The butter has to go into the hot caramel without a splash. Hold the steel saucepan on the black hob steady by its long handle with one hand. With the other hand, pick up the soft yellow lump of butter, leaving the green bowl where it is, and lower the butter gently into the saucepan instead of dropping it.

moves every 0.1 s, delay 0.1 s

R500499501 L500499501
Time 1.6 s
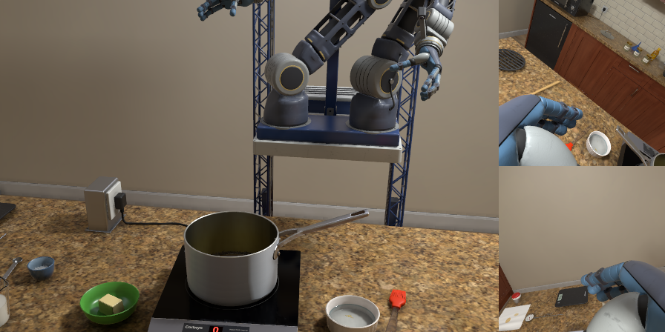C523 R480545624455547424414500551081t513490603i518589604m503590605r489590602e596537684 L593577565417536458446467577081t513510603i518411604m503411605r489410602e642522677

hold
Re503502493
Re505503489
R497503496502498499500t500511501i500488501m500488500r500488500e499498489 L498497500500500498500t500490501i500510501m500511500r500511500
R492508487504495498500e487486494 L494492499499501493500t500496501i500502501m500501500r500506500
R486512477507491496500t500514501i500488500m500488500r500489500e473474498 L490487498499501489500t500495501i500503501m500503500
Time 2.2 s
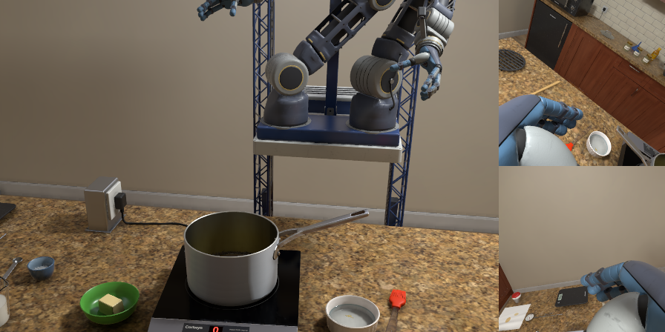C523 R480546623456548424414500550081t513492604i518586605m503587605r489587602e597537680 L593577565417537458446467577081t513508604i518414605m503413605r489413602e641521677

R482516469509488495500t500511500i500490500m500488500r500489500e461465499 L488484496499501486500t500496500i500504500m500505500r500504500
R480519464510486495500t500502500i500499500m500499500r500494500 L486484494499502485500i500503500m500504500
R479519461509485495500t500505500i500497500m500498500r500493500 L484485492499503484500i500500499m500505500
R478520459508485496500t500504500i500496500m500495500 L483486491499503484500i500496498r500501500
R477521458508485496500t500504500i500496500m500495500r500496500 L482486490499503483500i500496498
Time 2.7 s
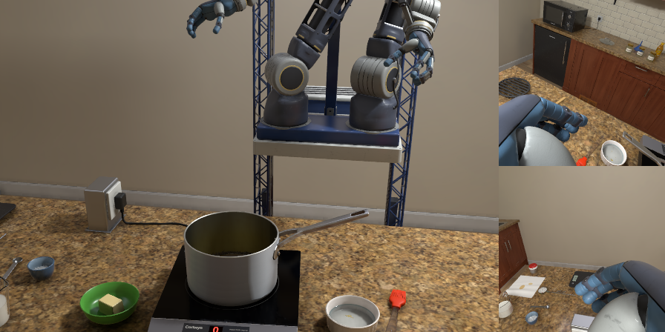C523 R471555606477563426405501530055t513506605i518573606m503574605r490571602e575519678 L587570562428556459442483580067t513500605i517421607m503419605r490421602e621513677

R477521458508485496500t500503500i500496500m500495500 L482487489499503483500i500496498
R477521459507485497500t500503500m500499500 L482489487499504484500t500495501i500494499m500501500
R477522459506485498500t500509499i500495499m500497499 L481491486499504484500t499500500i500495498m500500499
R477522458505485498500t500502500i500498500m500498500 L480493486500504484500t500501500i500498499m500500499
R478522458505485499500t500499500i500501500m500499500 L480494484500504484500i500502499m500499500
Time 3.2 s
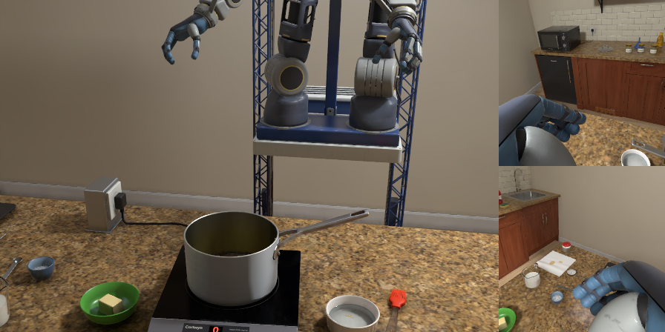C523 R460568583502574433400505503042t513513605i518566605m503568605r490567602e541508669 L578565555446575462445502584065t513498605i517417606m503422605r490421602e602509672

R478521459504486500500 L480495483499505484500i500504500
R478522459503486500500 L480496483499505484500
R479523458503486501500 L479498482500506484500t500495500i500500501m500502500
R479524459503486502500e441523476 L479500480500506485500t500500499i500501500m500501500
R480524460503486502500 L480501479499506485500t500496500i500502500m500502500
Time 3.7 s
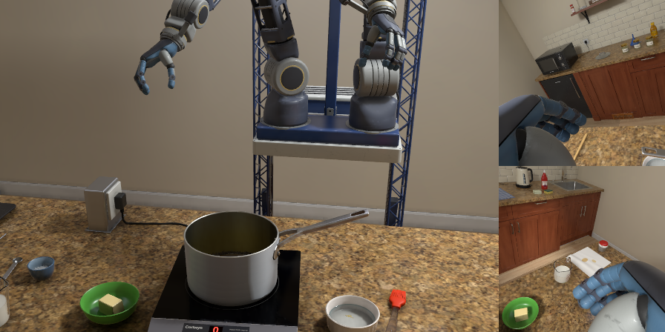C523 R448580560519579442403507477042t513512605i518567605m503567605r490567602e504513659 L567564545467588466456518588066t513499605i517420606m503421605r490421602e594508661

R479524460502487503500 L480502479499506485500t500503500i500501499m500499500
R481525460502487504500 L480504478499507485500
R481526460502487505500 L480507477499508485500m500499500
R482527461502487506500 L480509476498508485500
R483528461501487507500 L481510476498508485500
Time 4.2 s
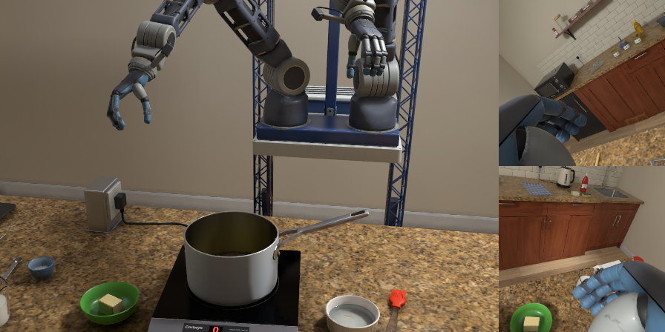C523 R436595538528584453412503453042t513512605i518567605m503567605r490567602e478530645 L557567533489594467474529592066t513500605i517422605m503421605r490421602e593509643

R484529461501487508500 L482512476498508486500
R485530462501487509500 L483514476498509486500
R486531462500488510500 L483516476498510486500
R488532465500488511500 L485516477497510487500
R491532468501489512500 L488516479497509489500
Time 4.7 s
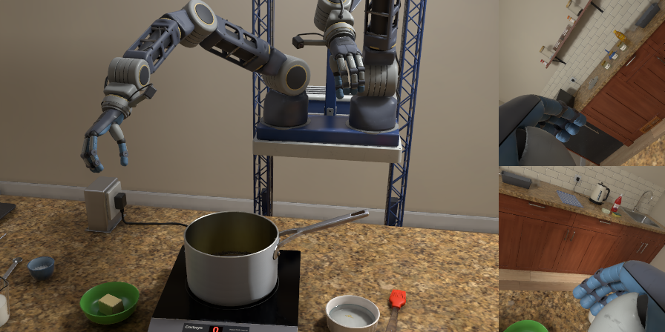C523 R427611517525589462426493433042t513512605i518567605m503567605r490567602e464556627 L547574519509593464499536593066t513500605i517421605m503421605r490421602e589515624

R492528473500491511500 L492515483497508491500
R495522479500493509500 L494512487497506493500
R497514488500496507500 L496508492498504495500
L499503497
hold
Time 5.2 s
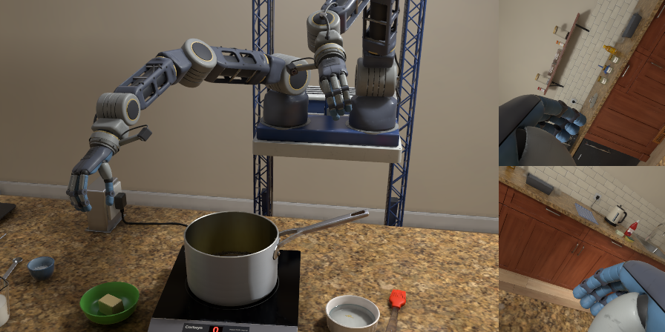C523 R423626504515593467439482422042t513512605i518567605m503567605r490567602e465577614 L542581510519589458517539590066t513500605i517421605m503421605r490421602e585520615

hold
hold
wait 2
R501498502 L501498502
hold
R501498502 L501498502
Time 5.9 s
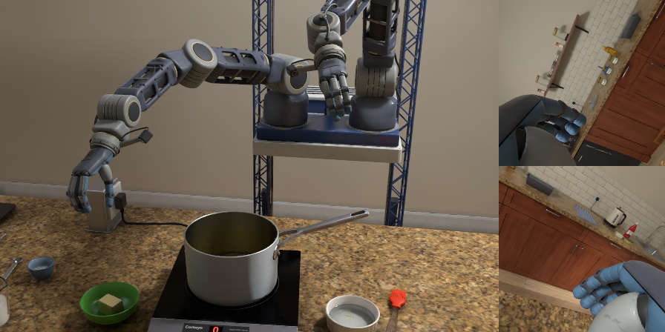C523 R423626504514593467440481423042t513512605i518567605m503567605r490567602e465577614 L542581510519589458517540590066t513500605i517421605m503421605r490421602e585520615

hold
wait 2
R501502501e499506500 L501502501e500504499
R501507501e499512500 L501508501e500510499
R501515501e499518500 L501515501e500517499
R501520501e500522500 L501521501e500521499
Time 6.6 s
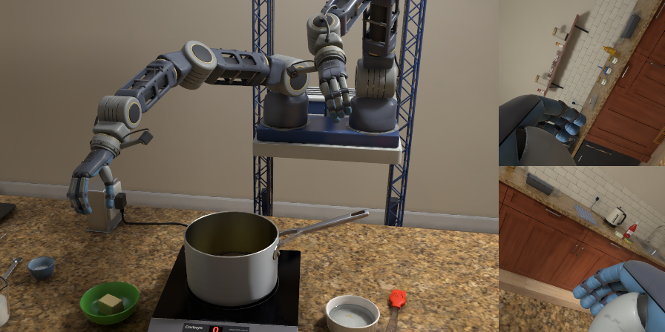C523 R423627504514593467440481423042t513512605i518567605m503567605r490567602e465579614 L543583510519589458517540590066t513500605i517421605m503421605r490421602e586522615

R501525501e500525499 L501525502e499523498
R501524501e500524499 L500525502e499523498
R501521501e500522499 L500521501e499522499
R501518502e500521500 L501519501e500521499
R501518502e500521500 L501519501e500521499
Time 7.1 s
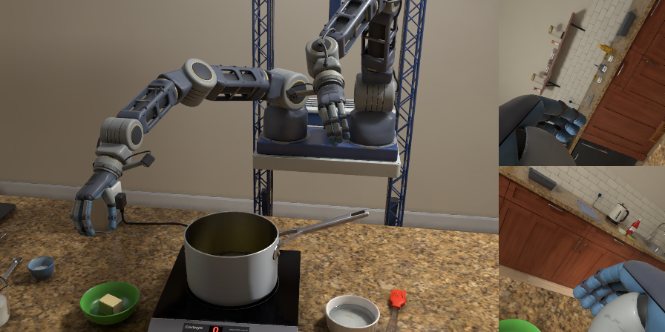C523 R423640504514593467440481423042t513512605i518567605m503567605r490567602e464591614 L542596510519589458517539590066t513500605i517421605m503421605r490421602e585533614

R501519501e501522499 L501519501e500521499
R501520501e501522499 L501520501e500521499
R501519501e501522499 L501519502e500521500
R500519501e500522499 L501520502e500522499
R501519501e500522499 L500519501e500521499
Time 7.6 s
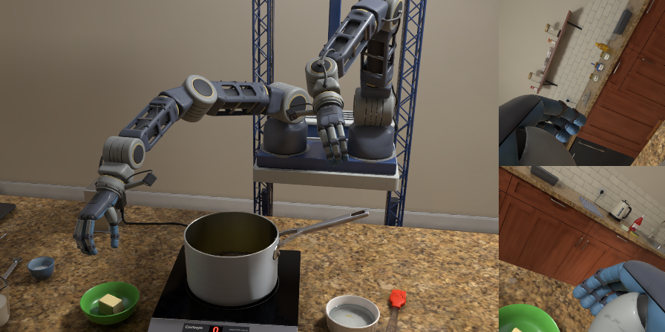C523 R423651504514593467440481423042t513512605i518567605m503567605r490567602e464602614 L543607510519589458517539590066t513500605i517421605m503421605r490421602e585544614

R501519501e500521499 L501519501e500521499
R501515501e501520499 L501515501e500520501
R501509501e501515499 L501510501e501517501
hold
hold
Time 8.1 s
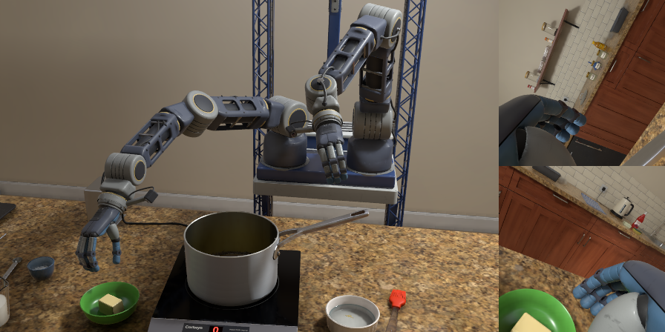C523 R423660504514593467440481423042t513512605i518567605m503567605r490567602e465612614 L543616510519589458517539590066t513500605i517421605m503421605r490421602e586555615

hold
hold
hold
R503508496 L502509497t500496500i500505500m500505500r500505500
R505518491501500500500 L504518492
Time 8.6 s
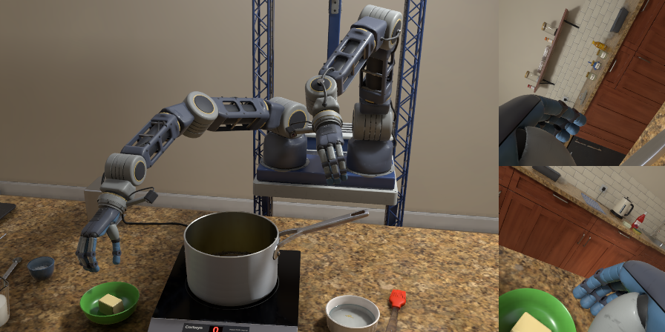C523 R423660504514593467440481423042t513512605i518567605m503567605r490567602e465612614 L543616510519589458517540590066t513500605i517421605m503421605r490421602e586555615

R506526488502501499500 L506526489t500496500i500505500m500505500r500505500
R505528489 L506527488500501500500t500496500i500505500m500505500r500505500
R505526492 L506525489t500496500i500505500m500505500r500505500
R503522495 L505519492t500496500i500505500m500505500r500505500
R502516498 L504514495t500496500i500505500m500505500r500505500
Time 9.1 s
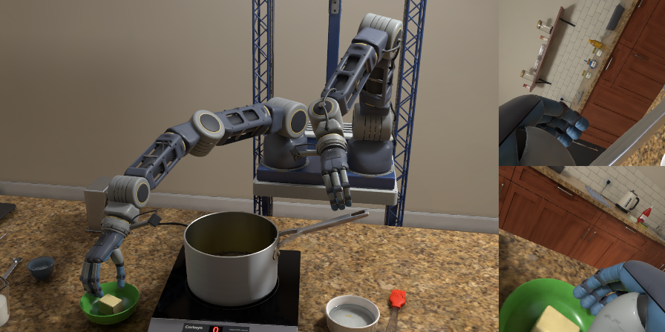C523 R425673498515594468439484423042t513512605i518567605m503567605r490567602e469624606 L545629504519589458518539590052t513494605i517429605m504429605r490429602e585560607

R501511500 L503510496t500496500i500505500m500505500r500505500
R501508501 L503508496t500496500i500505500m500505500r500505500
R501508501 L503506497t500496500i500505500m500505500r500505500
R501505501 L502504499t500496500i500505500m500505500r500505500
Lt500496500i500505500m500505500r500505500
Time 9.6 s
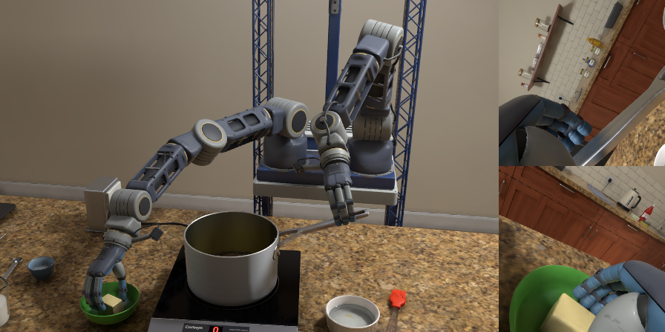C523 R426681497514594468439483423042t513512605i518567605m503567605r490567602e471629605 L546635501519589458518539590039t513489605i517437605m504437605r490436602e584563603

Lt500495500i501505500m500505500r500505500
Lt500495500i501505500m500505500r500505500
Lt500495500i500505500m500505500r500505500
Lt500495500i500505500m500505500r500505500
Lt500495500i500505500m500505500r500505500
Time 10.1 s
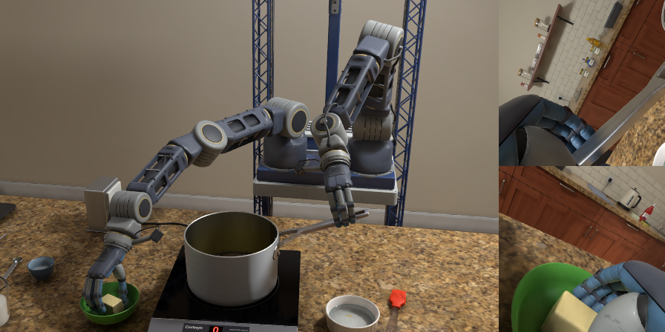C523 R426681497514594468439483423042t513512605i518567605m503567605r490567602e471630605 L546636501519589458518539590025t513482605i518445605m504445605r490444602e584563603

Lt500494500i500505500m500505500r500500499
Lt500494500i500506500m500505500r500499500
Rt500505500i500495500m500495500r500495500 Lt500496499i500502499m500501499r500501500
Lt501491497i499505498m500502498r500501500
Rt500505500i500495500m500495500r500495500 Lt501486495i499507496m500504497r500502499
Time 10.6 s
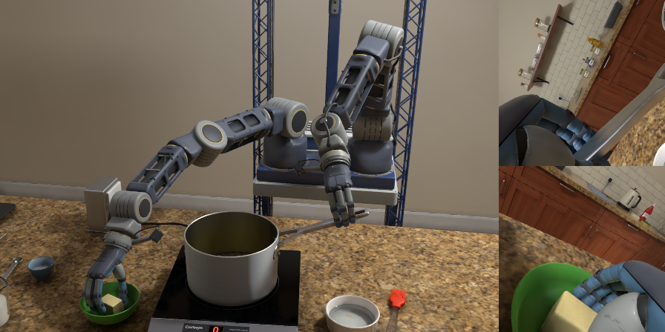C523 R426681497514594468439483423041t513513605i518566605m503566605r490566602e471630605 L546635501519589458518539590016t513478605i518449606m504449606r490446602e584563603

Rt500501500i500499500m500499500r500496500 Lt501486496i499508497r500503499
Rt500506499i500497500m500498500r500494500 Li500509497m500505498
Rt500502500i500499500m500499500 Lr500502500
Rt500506499i500496500m500498500r500496500
Rt500511498i500494499m500496499r500496499
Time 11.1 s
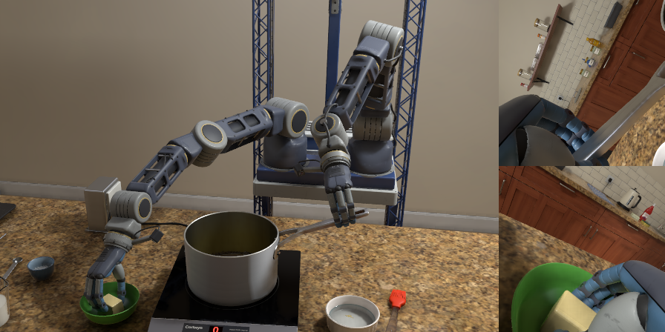C523 R426681497514594468439483423031t513517605i518561605m503560605r489558603e471630605 L546636501519589458518539590014t513476604i518450605m503449605r489448602e584563603

R501496501t501512498i500493499
R501491501t500510498i500494499r500496499
R501483502t500508498i500496499r500496500
R501477503t500506499m500498500
R502471504t500504499i500498500
R503468505t499503500i500499500m500499500
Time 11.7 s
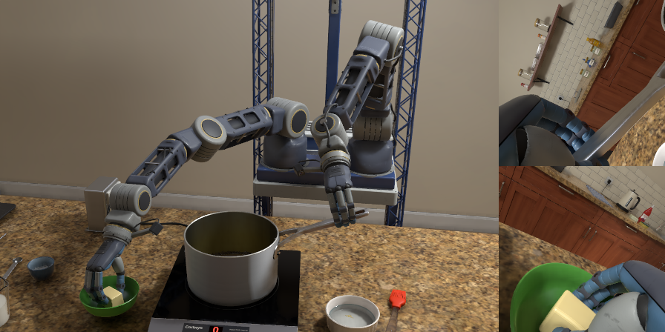C523 R426675497514594468439483423027t514519604i518558605m503558605r489556603e470625605 L546636501519589458518539590014t513476604i518450605m503449605r489448602e584563603

R503468506
R504473507t499503500
R503481506r500497499
hold
R501497501t499503499
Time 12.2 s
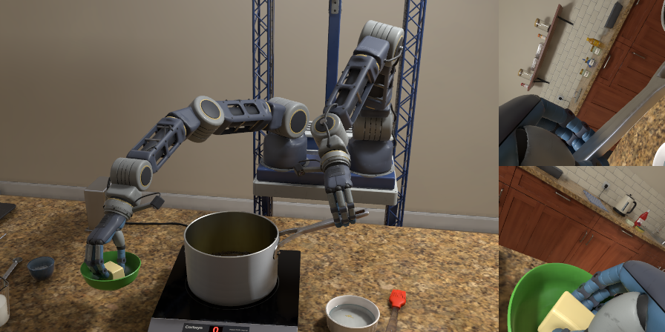C523 R427661500514594468439483423028t514518605i518558605m503558605r489555603e469613610 L546636501519589458518539590014t513476604i518450605m503449605r489448602e584563603

hold
hold
Lm500504499r500503499
R500503500
R499510498
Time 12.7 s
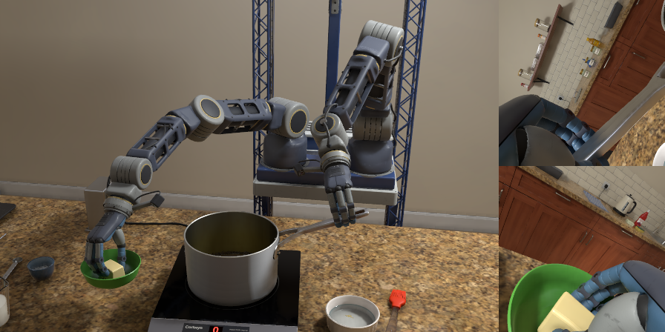C523 R427661500514594468439483423028t513518605i518558605m503558605r489555602e469613609 L546636501519589457518539590014t513476604i518450605m503449605r489448602e584563603

R498519497
R498526497
R498527497
R499524498t499503500
R500518500
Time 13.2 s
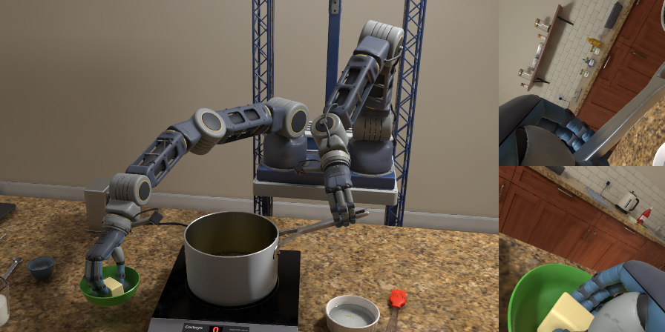C523 R426672498514594468439483423028t513518605i518558605m503558605r489555602e470623606 L546636501519589457518539590014t513476604i518450605m503450605r489448602e584563603

R501511501
R501506501
R500505501r501498500
R501504501
R501503501
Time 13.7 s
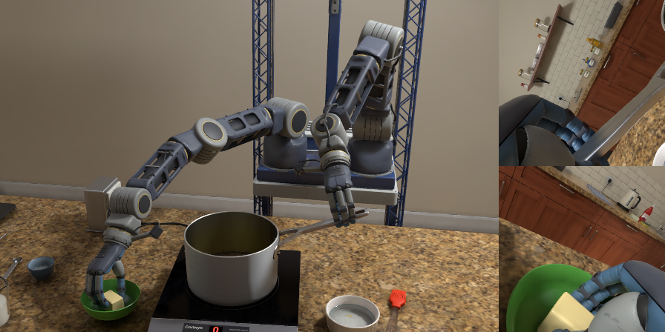C523 R426679497514594468439483423028t513518605i518558605m503558605r489555602e471628605 L546636501519589457518539590014t513476604i518450605m503450605r489448602e584563603

R501502501
hold
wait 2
Rt499502499i500501500r500499499
Rt499499499i500503500m500504500r500504500
Rt499496499i500507500m500507500r500509500
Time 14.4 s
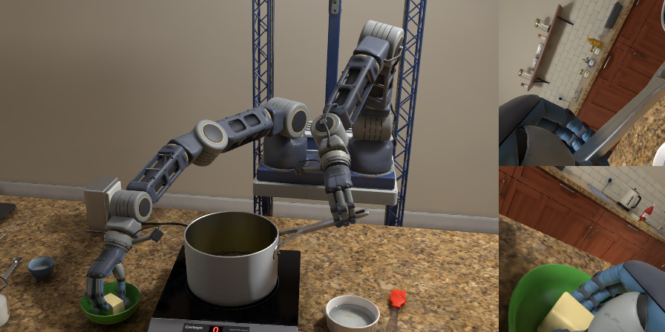C523 R426681497514594468439483423028t513517605i518558605m503558605r489555603e471629604 L546636501519589457518539590014t513476604i518450605m503450605r489448602e584563603

Rt499495500i500507500m500508500r500509500
Rr500508499
hold
hold
Rr500501500
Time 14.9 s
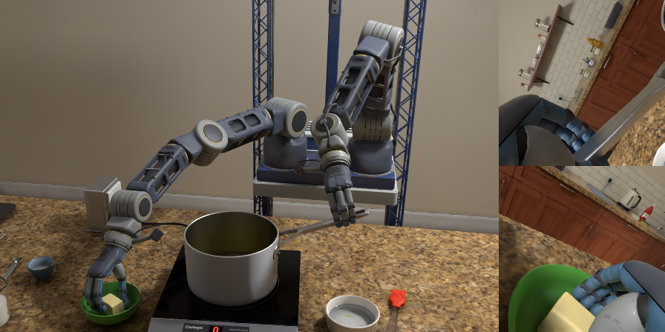C523 R426681497514594468439483423041t512512605i518566605m503566605r489566602e471629604 L546636501519589457518539590014t513476604i518450605m503450605r489448602e584563603

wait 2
Rt500506500i500495500m500495500r500495500
hold
Ri500495500m500495500r500495500
Rt501502500i500499500m500499500r500497500
Rt501507499i500497500m500499500r500495500
Rt500502500i500499500r500495500
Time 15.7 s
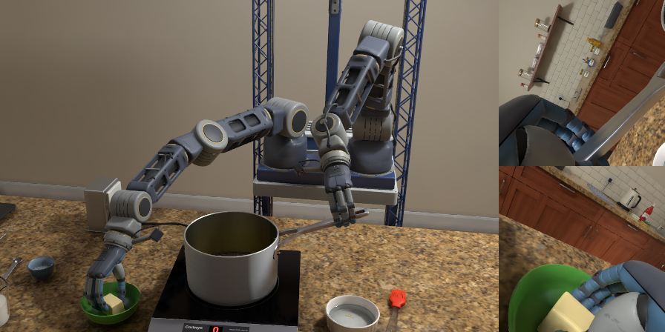C523 R426681497514594468439483423031t512517605i518561605m503561605r489561602e471629604 L546636501519589457518539590014t513476604i518450605m503450605r489448602e584563603

Rt500506499i500496500m500498500r500496500
Rt501510498i500493499m500496499r500497500
Rr500497500
Rt501508499r500497500
Rt500506499i500496499m500498500r500497500
Rt500504499i500497499
Rt500503499r500497500
R500498501i500498500m500499500
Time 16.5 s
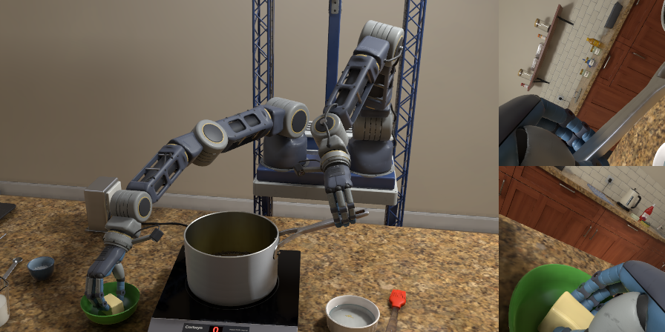C523 R426680497514594468439483423026t513520604i518558605m503558605r489555603e471629604 L546636501519589457518539590014t513476604i518450605m503450605r489448602e584563603

Rt500503500
R501497502t500503500i500499500
R501497502t499502500
hold
R501497501
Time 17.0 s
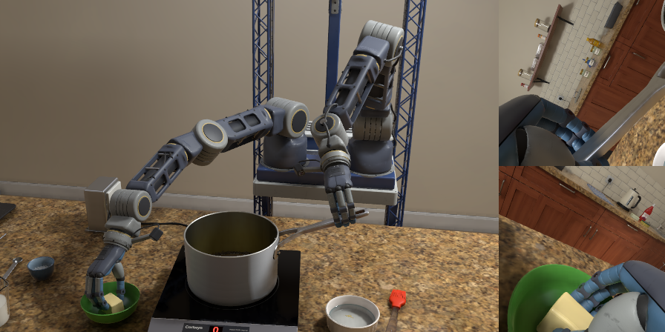C523 R426680497514594468439483423027t513519605i518558605m503558605r489554603e471629604 L546636501519589457518539590014t513476604i518450605m503450605r489448602e584563603

hold
R501496501
R501496501
R501495502
R501495502
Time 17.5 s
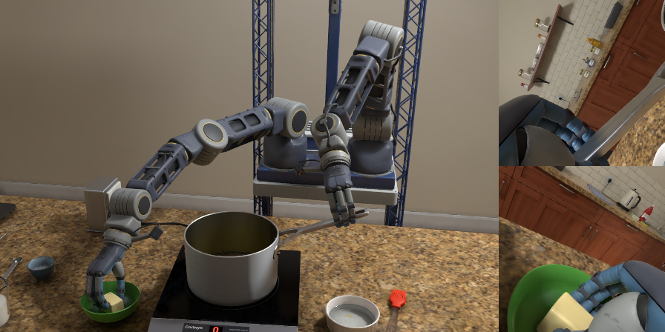C523 R426679497514594468439483423027t513518605i518558605m503558605r489554603e471629604 L546636501519589457518539590014t513476604i518450605m503450605r489448602e584563603

R500494502
R501493501
R501494501
hold
hold
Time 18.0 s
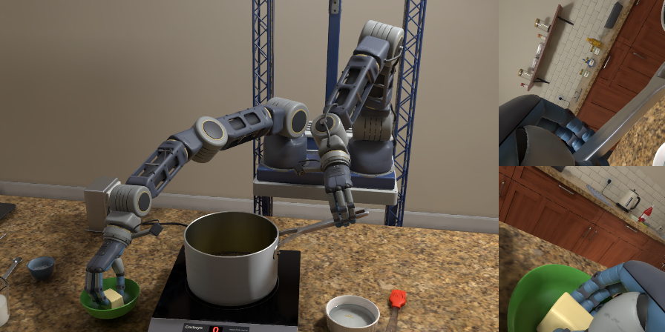C523 R426677497514594468439483423027t513518605i518558605m503558605r489554603e471627605 L546636501519589457518539590014t513476604i518450605m503450605r489448602e584563603

R500501502
R500503502
R501504501
R501504501
R501504501
R501502502
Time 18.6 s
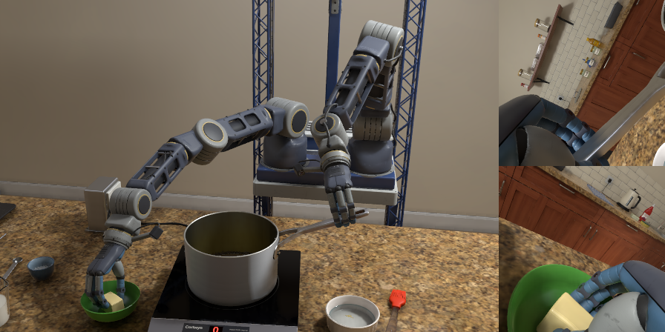C523 R426679497514594468439483423027t513518605i518558605m503558605r489554603e471628604 L546636501519589457518539590014t513476604i518450605m503450605r489448602e584563603

R501501502
R501500502498500502500
R502500501496500503500
R503499501495500504500e492491508
R504499501494500505500
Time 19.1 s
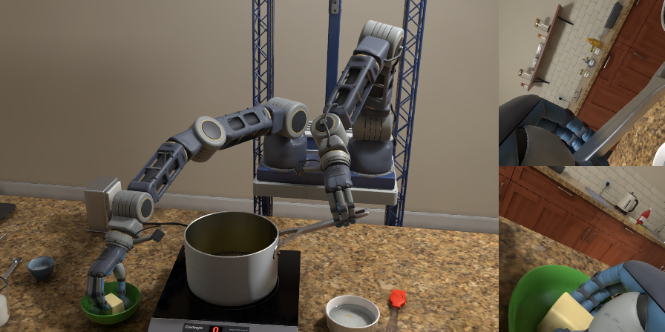C523 R426680497512593466439480423027t513519605i518558605m503558605r489554603e469626606 L546636501519589457518539590014t513476604i518450605m503450605r489448602e584563603

R505498501493500505500
R506499501493500506500
R505499502493500505500
R505499502493499504500 Lt500487497m501505498r501503499
R503498503494500504500
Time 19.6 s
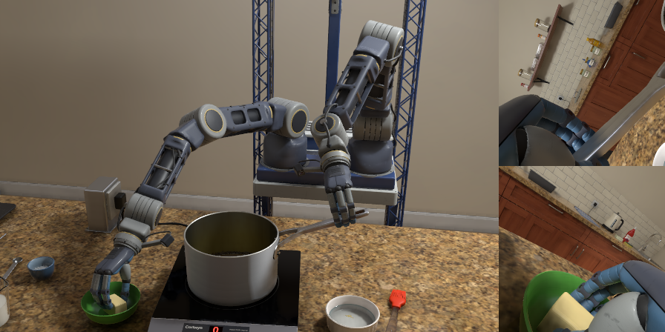C523 R428680497503589455442465427027t513519605i518558605m503558605r489554603e471617607 L546636501519589458518539590014t513476604i518450605m503450605r489448602e584563603

R502495502496500504500
R501494501497500502500
R500494502
R500493502
R500494501
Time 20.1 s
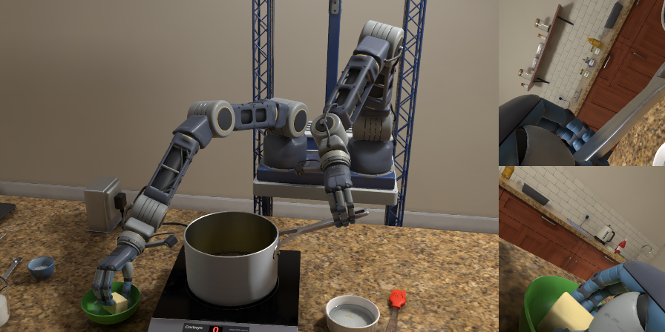C523 R428679497499586449444457429027t513518605i518558605m503558605r489554603e476612603 L546636501519589457518539590014t512477604i518451605m504450605r490449602e584563603

hold
hold
hold
R503485502501500500500 Lt501486496i499507498m500503498r500502499
R506472502502500500500
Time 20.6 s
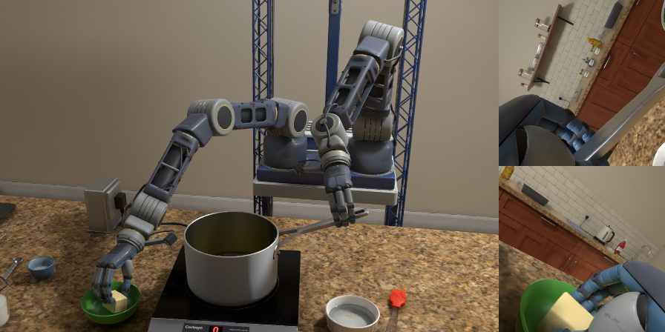C523 R428677497499586449444458429027t513518605i518558605m503558605r489554603e476611604 L546636501519589458518539590014t512477604i518451605m504450605r490449602e584563603

R510462502503500499500
R515459503505499497500
R520454504506498496500
R523452504506498496500
R528452504506498496500e500477514
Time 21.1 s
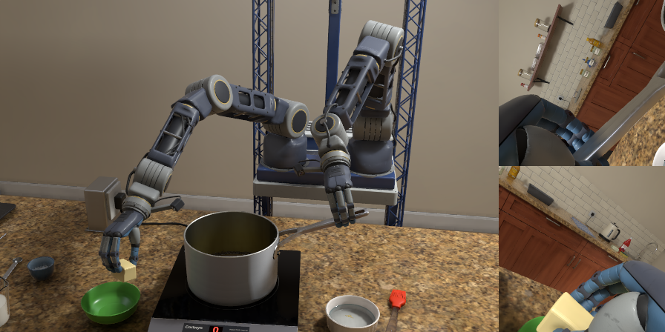C523 R436656498504590456443466425027t513518605i518558605m503558605r489554603e475598610 L546636501519589458518539590014t513476604i517450605m504450605r490448602e584563603

R531454504506498496500e505477511
R534457504506499496500e509478507
R539461503507498496500
R544467503508498495500
R547474502508498495500
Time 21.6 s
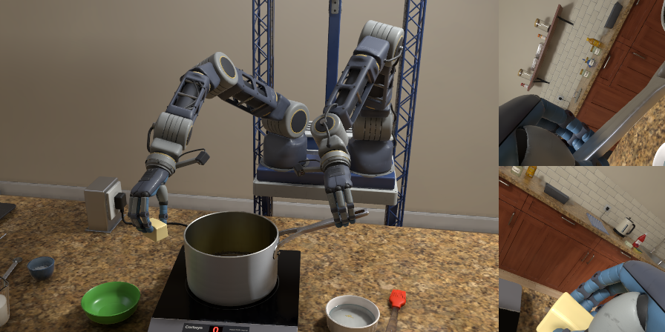C523 R454634500512594467444479420027t513518605i518558605m503558605r489554603e478586616 L546636501519589457518539590013t513476604i517450605m504450605r490448602e584563603

R550488501508498494500
R551501500508497494500
R546517498507497495500
R540530497506498495500
R531539497e507510487
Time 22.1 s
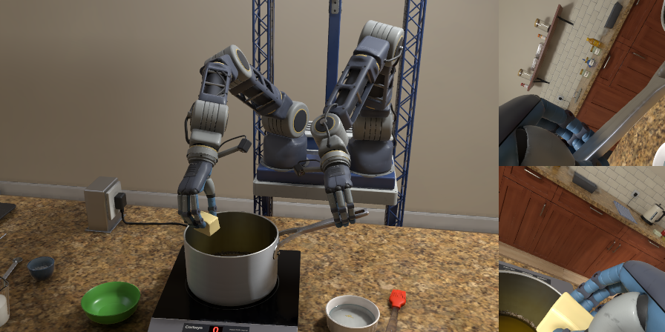C523 R479635499523596481446496416027t513518605i518558605m503558605r489554603e488580613 L546636501519589458518539590014t513476604i517450605m504450605r490448602e584563603

R524540497e507510488
R517539498e507510488
R512535498e506510489
R507528499
R505523500
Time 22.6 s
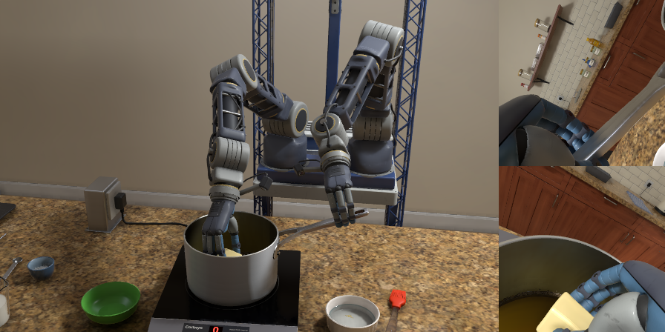C523 R490655497525595483446499416027t513518605i518558605m503558605r489554603e492585606 L546636501518589457518539590013t513476604i517450605m504450605r490448602e584563603

R503517500
R502512500
R501509500
R500508501
R501507501
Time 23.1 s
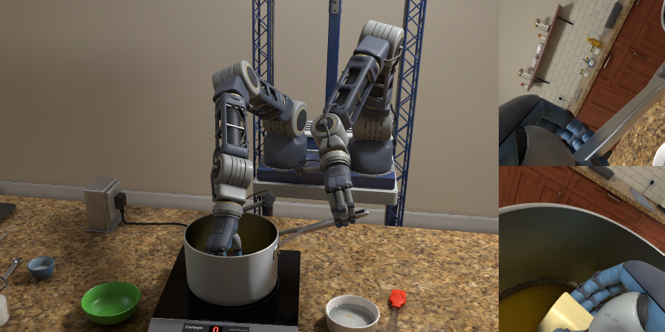C523 R491664497525595483446499416027t513518605i518558605m503558605r489554603e493588603 L546636501519589458518539590013t513476604i517450605m504450605r490448602e584563603

R501506501
R501504501
hold
hold
R500499501
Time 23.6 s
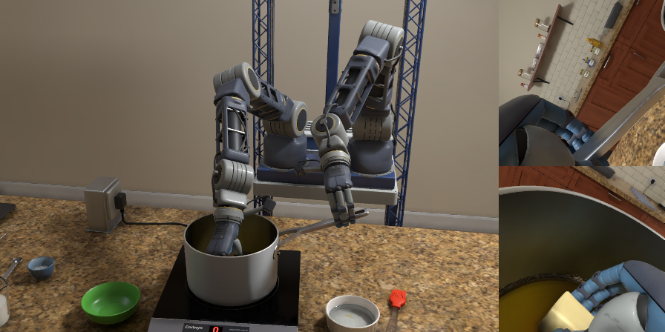C523 R491666497525595483446499416027t513518605i518558605m503558605r489554603e494589602 L546636501519589457518539590013t513476604i517450605m504450605r490448602e584563603

Lt502487496r500501500
hold
hold
hold
Rt500501499i500501500m500502500r501501500
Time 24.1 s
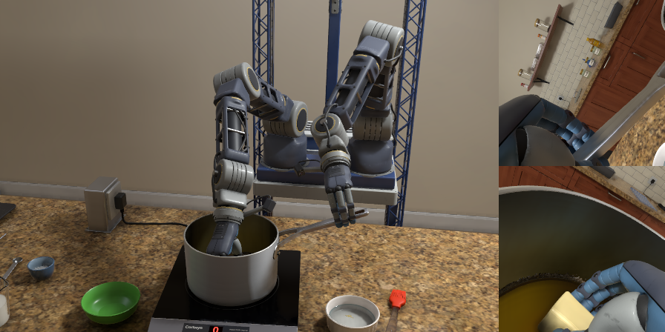C523 R491666497525595483446499416027t513518605i518558605m503558605r489554603e494589602 L547636501519589457518540590013t513476604i517450605m504450605r490448602e584563603

Rt500497500i500505501m500506501r500507500
Rt500493500i500509500m500510500r500511500
Rt500492500i500509500m500509500r500509499
Rr500509499
hold
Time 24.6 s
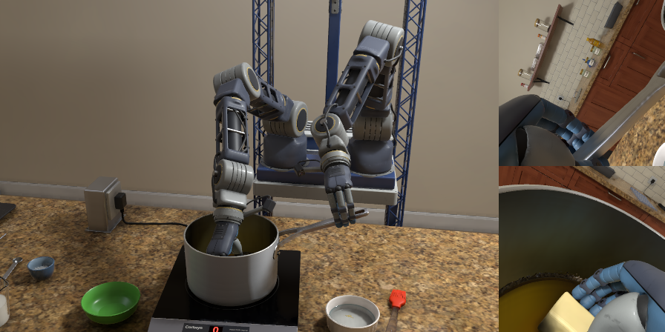C523 R491666497525595483446499416043t513512605i518567605m503567605r489564602e494589602 L547636501519589457518540590013t513476604i517450605m504450605r490448602e584563603

hold
R500498501
R500495501
R500490501
R501483501
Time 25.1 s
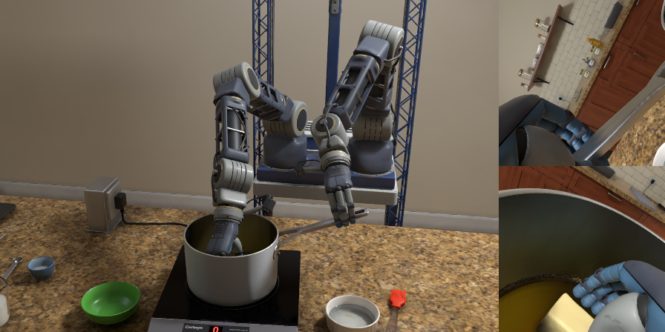C523 R491665497525595483446499416046t513510604i518568605m503569605r489569602e493589602 L547636501519589457518540590013t513476604i517450605m504450605r490448602e584563603

R501476501
R500469501
R500463502
R500458501
R501457501e498493507
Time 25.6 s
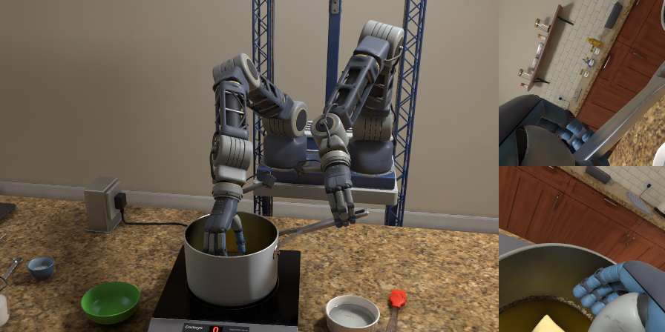C523 R491650497525595483446499416046t513510604i518568605m503569605r489569602e493584606 L547636501519589457518540590013t513476604i517450605m504450605r490448602e584563603

R500460501
R500466502 Li500508497m500503500r500502499
R501477501
hold
hold
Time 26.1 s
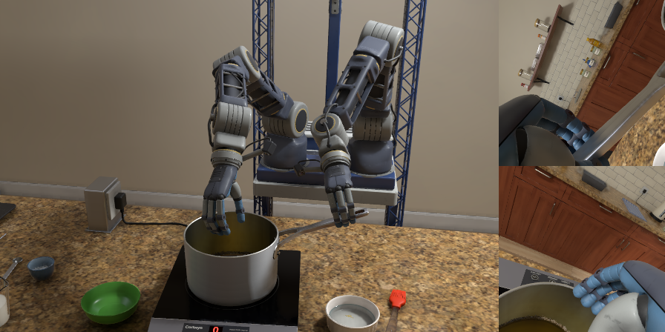C523 R491634497525595483446499416046t513510604i518568605m503569605r489569602e493580609 L547636501519589457518540590013t513476604i518451605m504450606r490448602e584563603

hold
hold
hold
hold
hold
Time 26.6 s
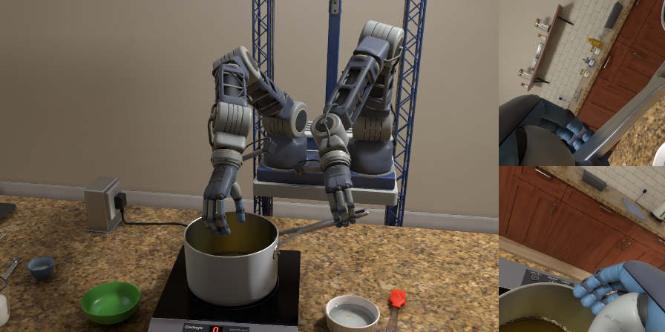C523 R491634497525595483446499416046t513510604i518568605m503569605r489569602e493581609 L547636501519589457518540590013t513476604i518451605m504450606r490448602e584563603

R498491503499500500500 Lt501491498i500505498m500502499r500501500
R494482506498500501500 Lt500498500i500501500m500501500r500501500
R488479512496500501500 L500497502t500502500i500498500m500498500r500498500
R483480517496500501500 L499495502t500503500i500497500m500496500r500496500
R478482521496500501500 L498489505t500506500i500491500m500491500r500496500
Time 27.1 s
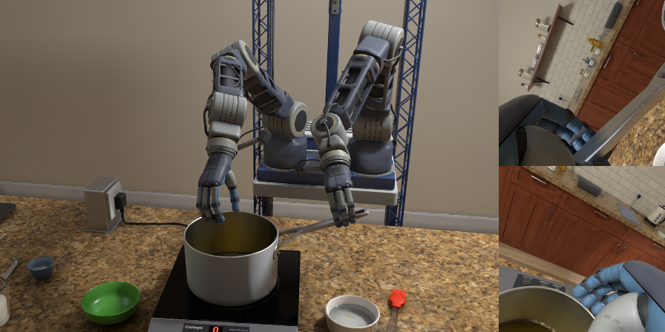C523 R487628500524595479446495416046t513510604i518568605m503569605r489569602e492577613 L546635501519589458518539590018t513479605i518449605m504449606r489447602e584563603

R475484522495500501500 L497482509t500518499i500478499m500482499r500482500
R474487523495500501500 L495473513t500520499i500480500m500485500r500483500
R475490524495500501500 L494466516t500511500i500487500m500487500
R477492522496500501500 L494462517t500501500r500494500
R480493519496500501500 L494462517t500496500
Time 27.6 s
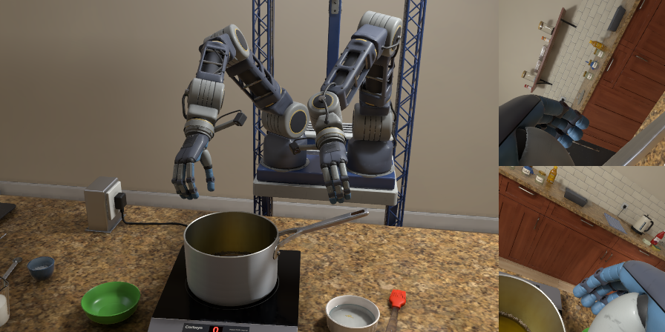C523 R474621511521593471446487417046t513510604i518568605m503569605r489569602e487569626 L544622506519589458518539590058t513498604i518427605m504429606r489429602e585558610

R483495515497500500500 L495467515
R487496512498500500500e489500512 L496475512
R493498507 L498486507
hold
hold
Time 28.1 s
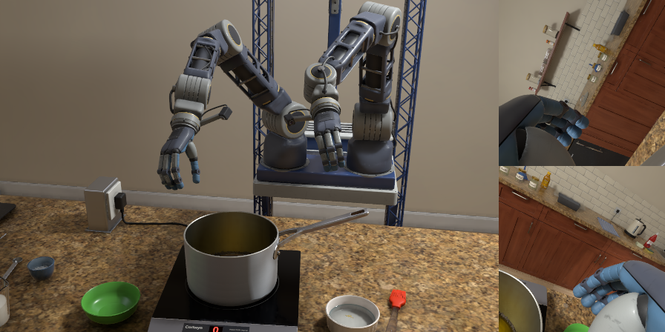C523 R467619517521592468446483417046t513510604i518568605m503569605r489569602e482567634 L541610512519589458518539590055t513495604i518427606m504427606r489427602e586553618

hold
R501498501
hold
hold
hold
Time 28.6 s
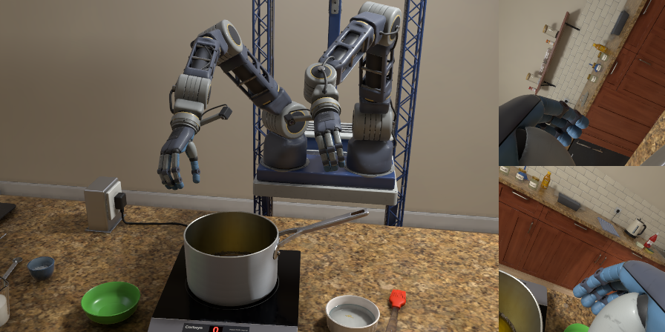C523 R467619517521592468446483417046t513510604i518568605m503569605r489569602e482567634 L542610512519589458518539590055t513495604i518427606m504427606r489427602e586553618

hold
hold
hold
hold
hold
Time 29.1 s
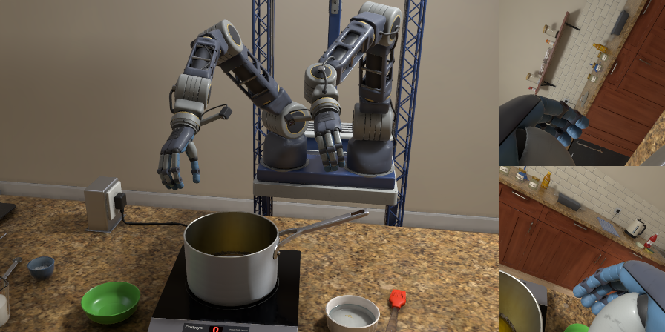C523 R467619517521592468446483417046t513510604i518568605m503569605r489569602e482567634 L542610512519589458518539590055t513495604i518427606m504427606r489427602e586553618

hold
hold
hold
hold
hold
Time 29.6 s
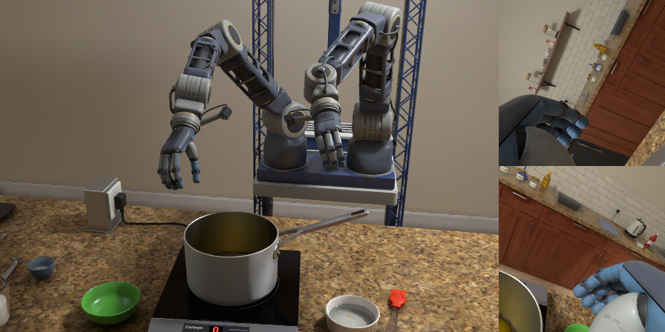C523 R467619517521592468446483417046t513510604i518568605m503569605r489569602e482567634 L542610512519589458518539590055t513495604i518427606m504427606r489427602e586553618

done
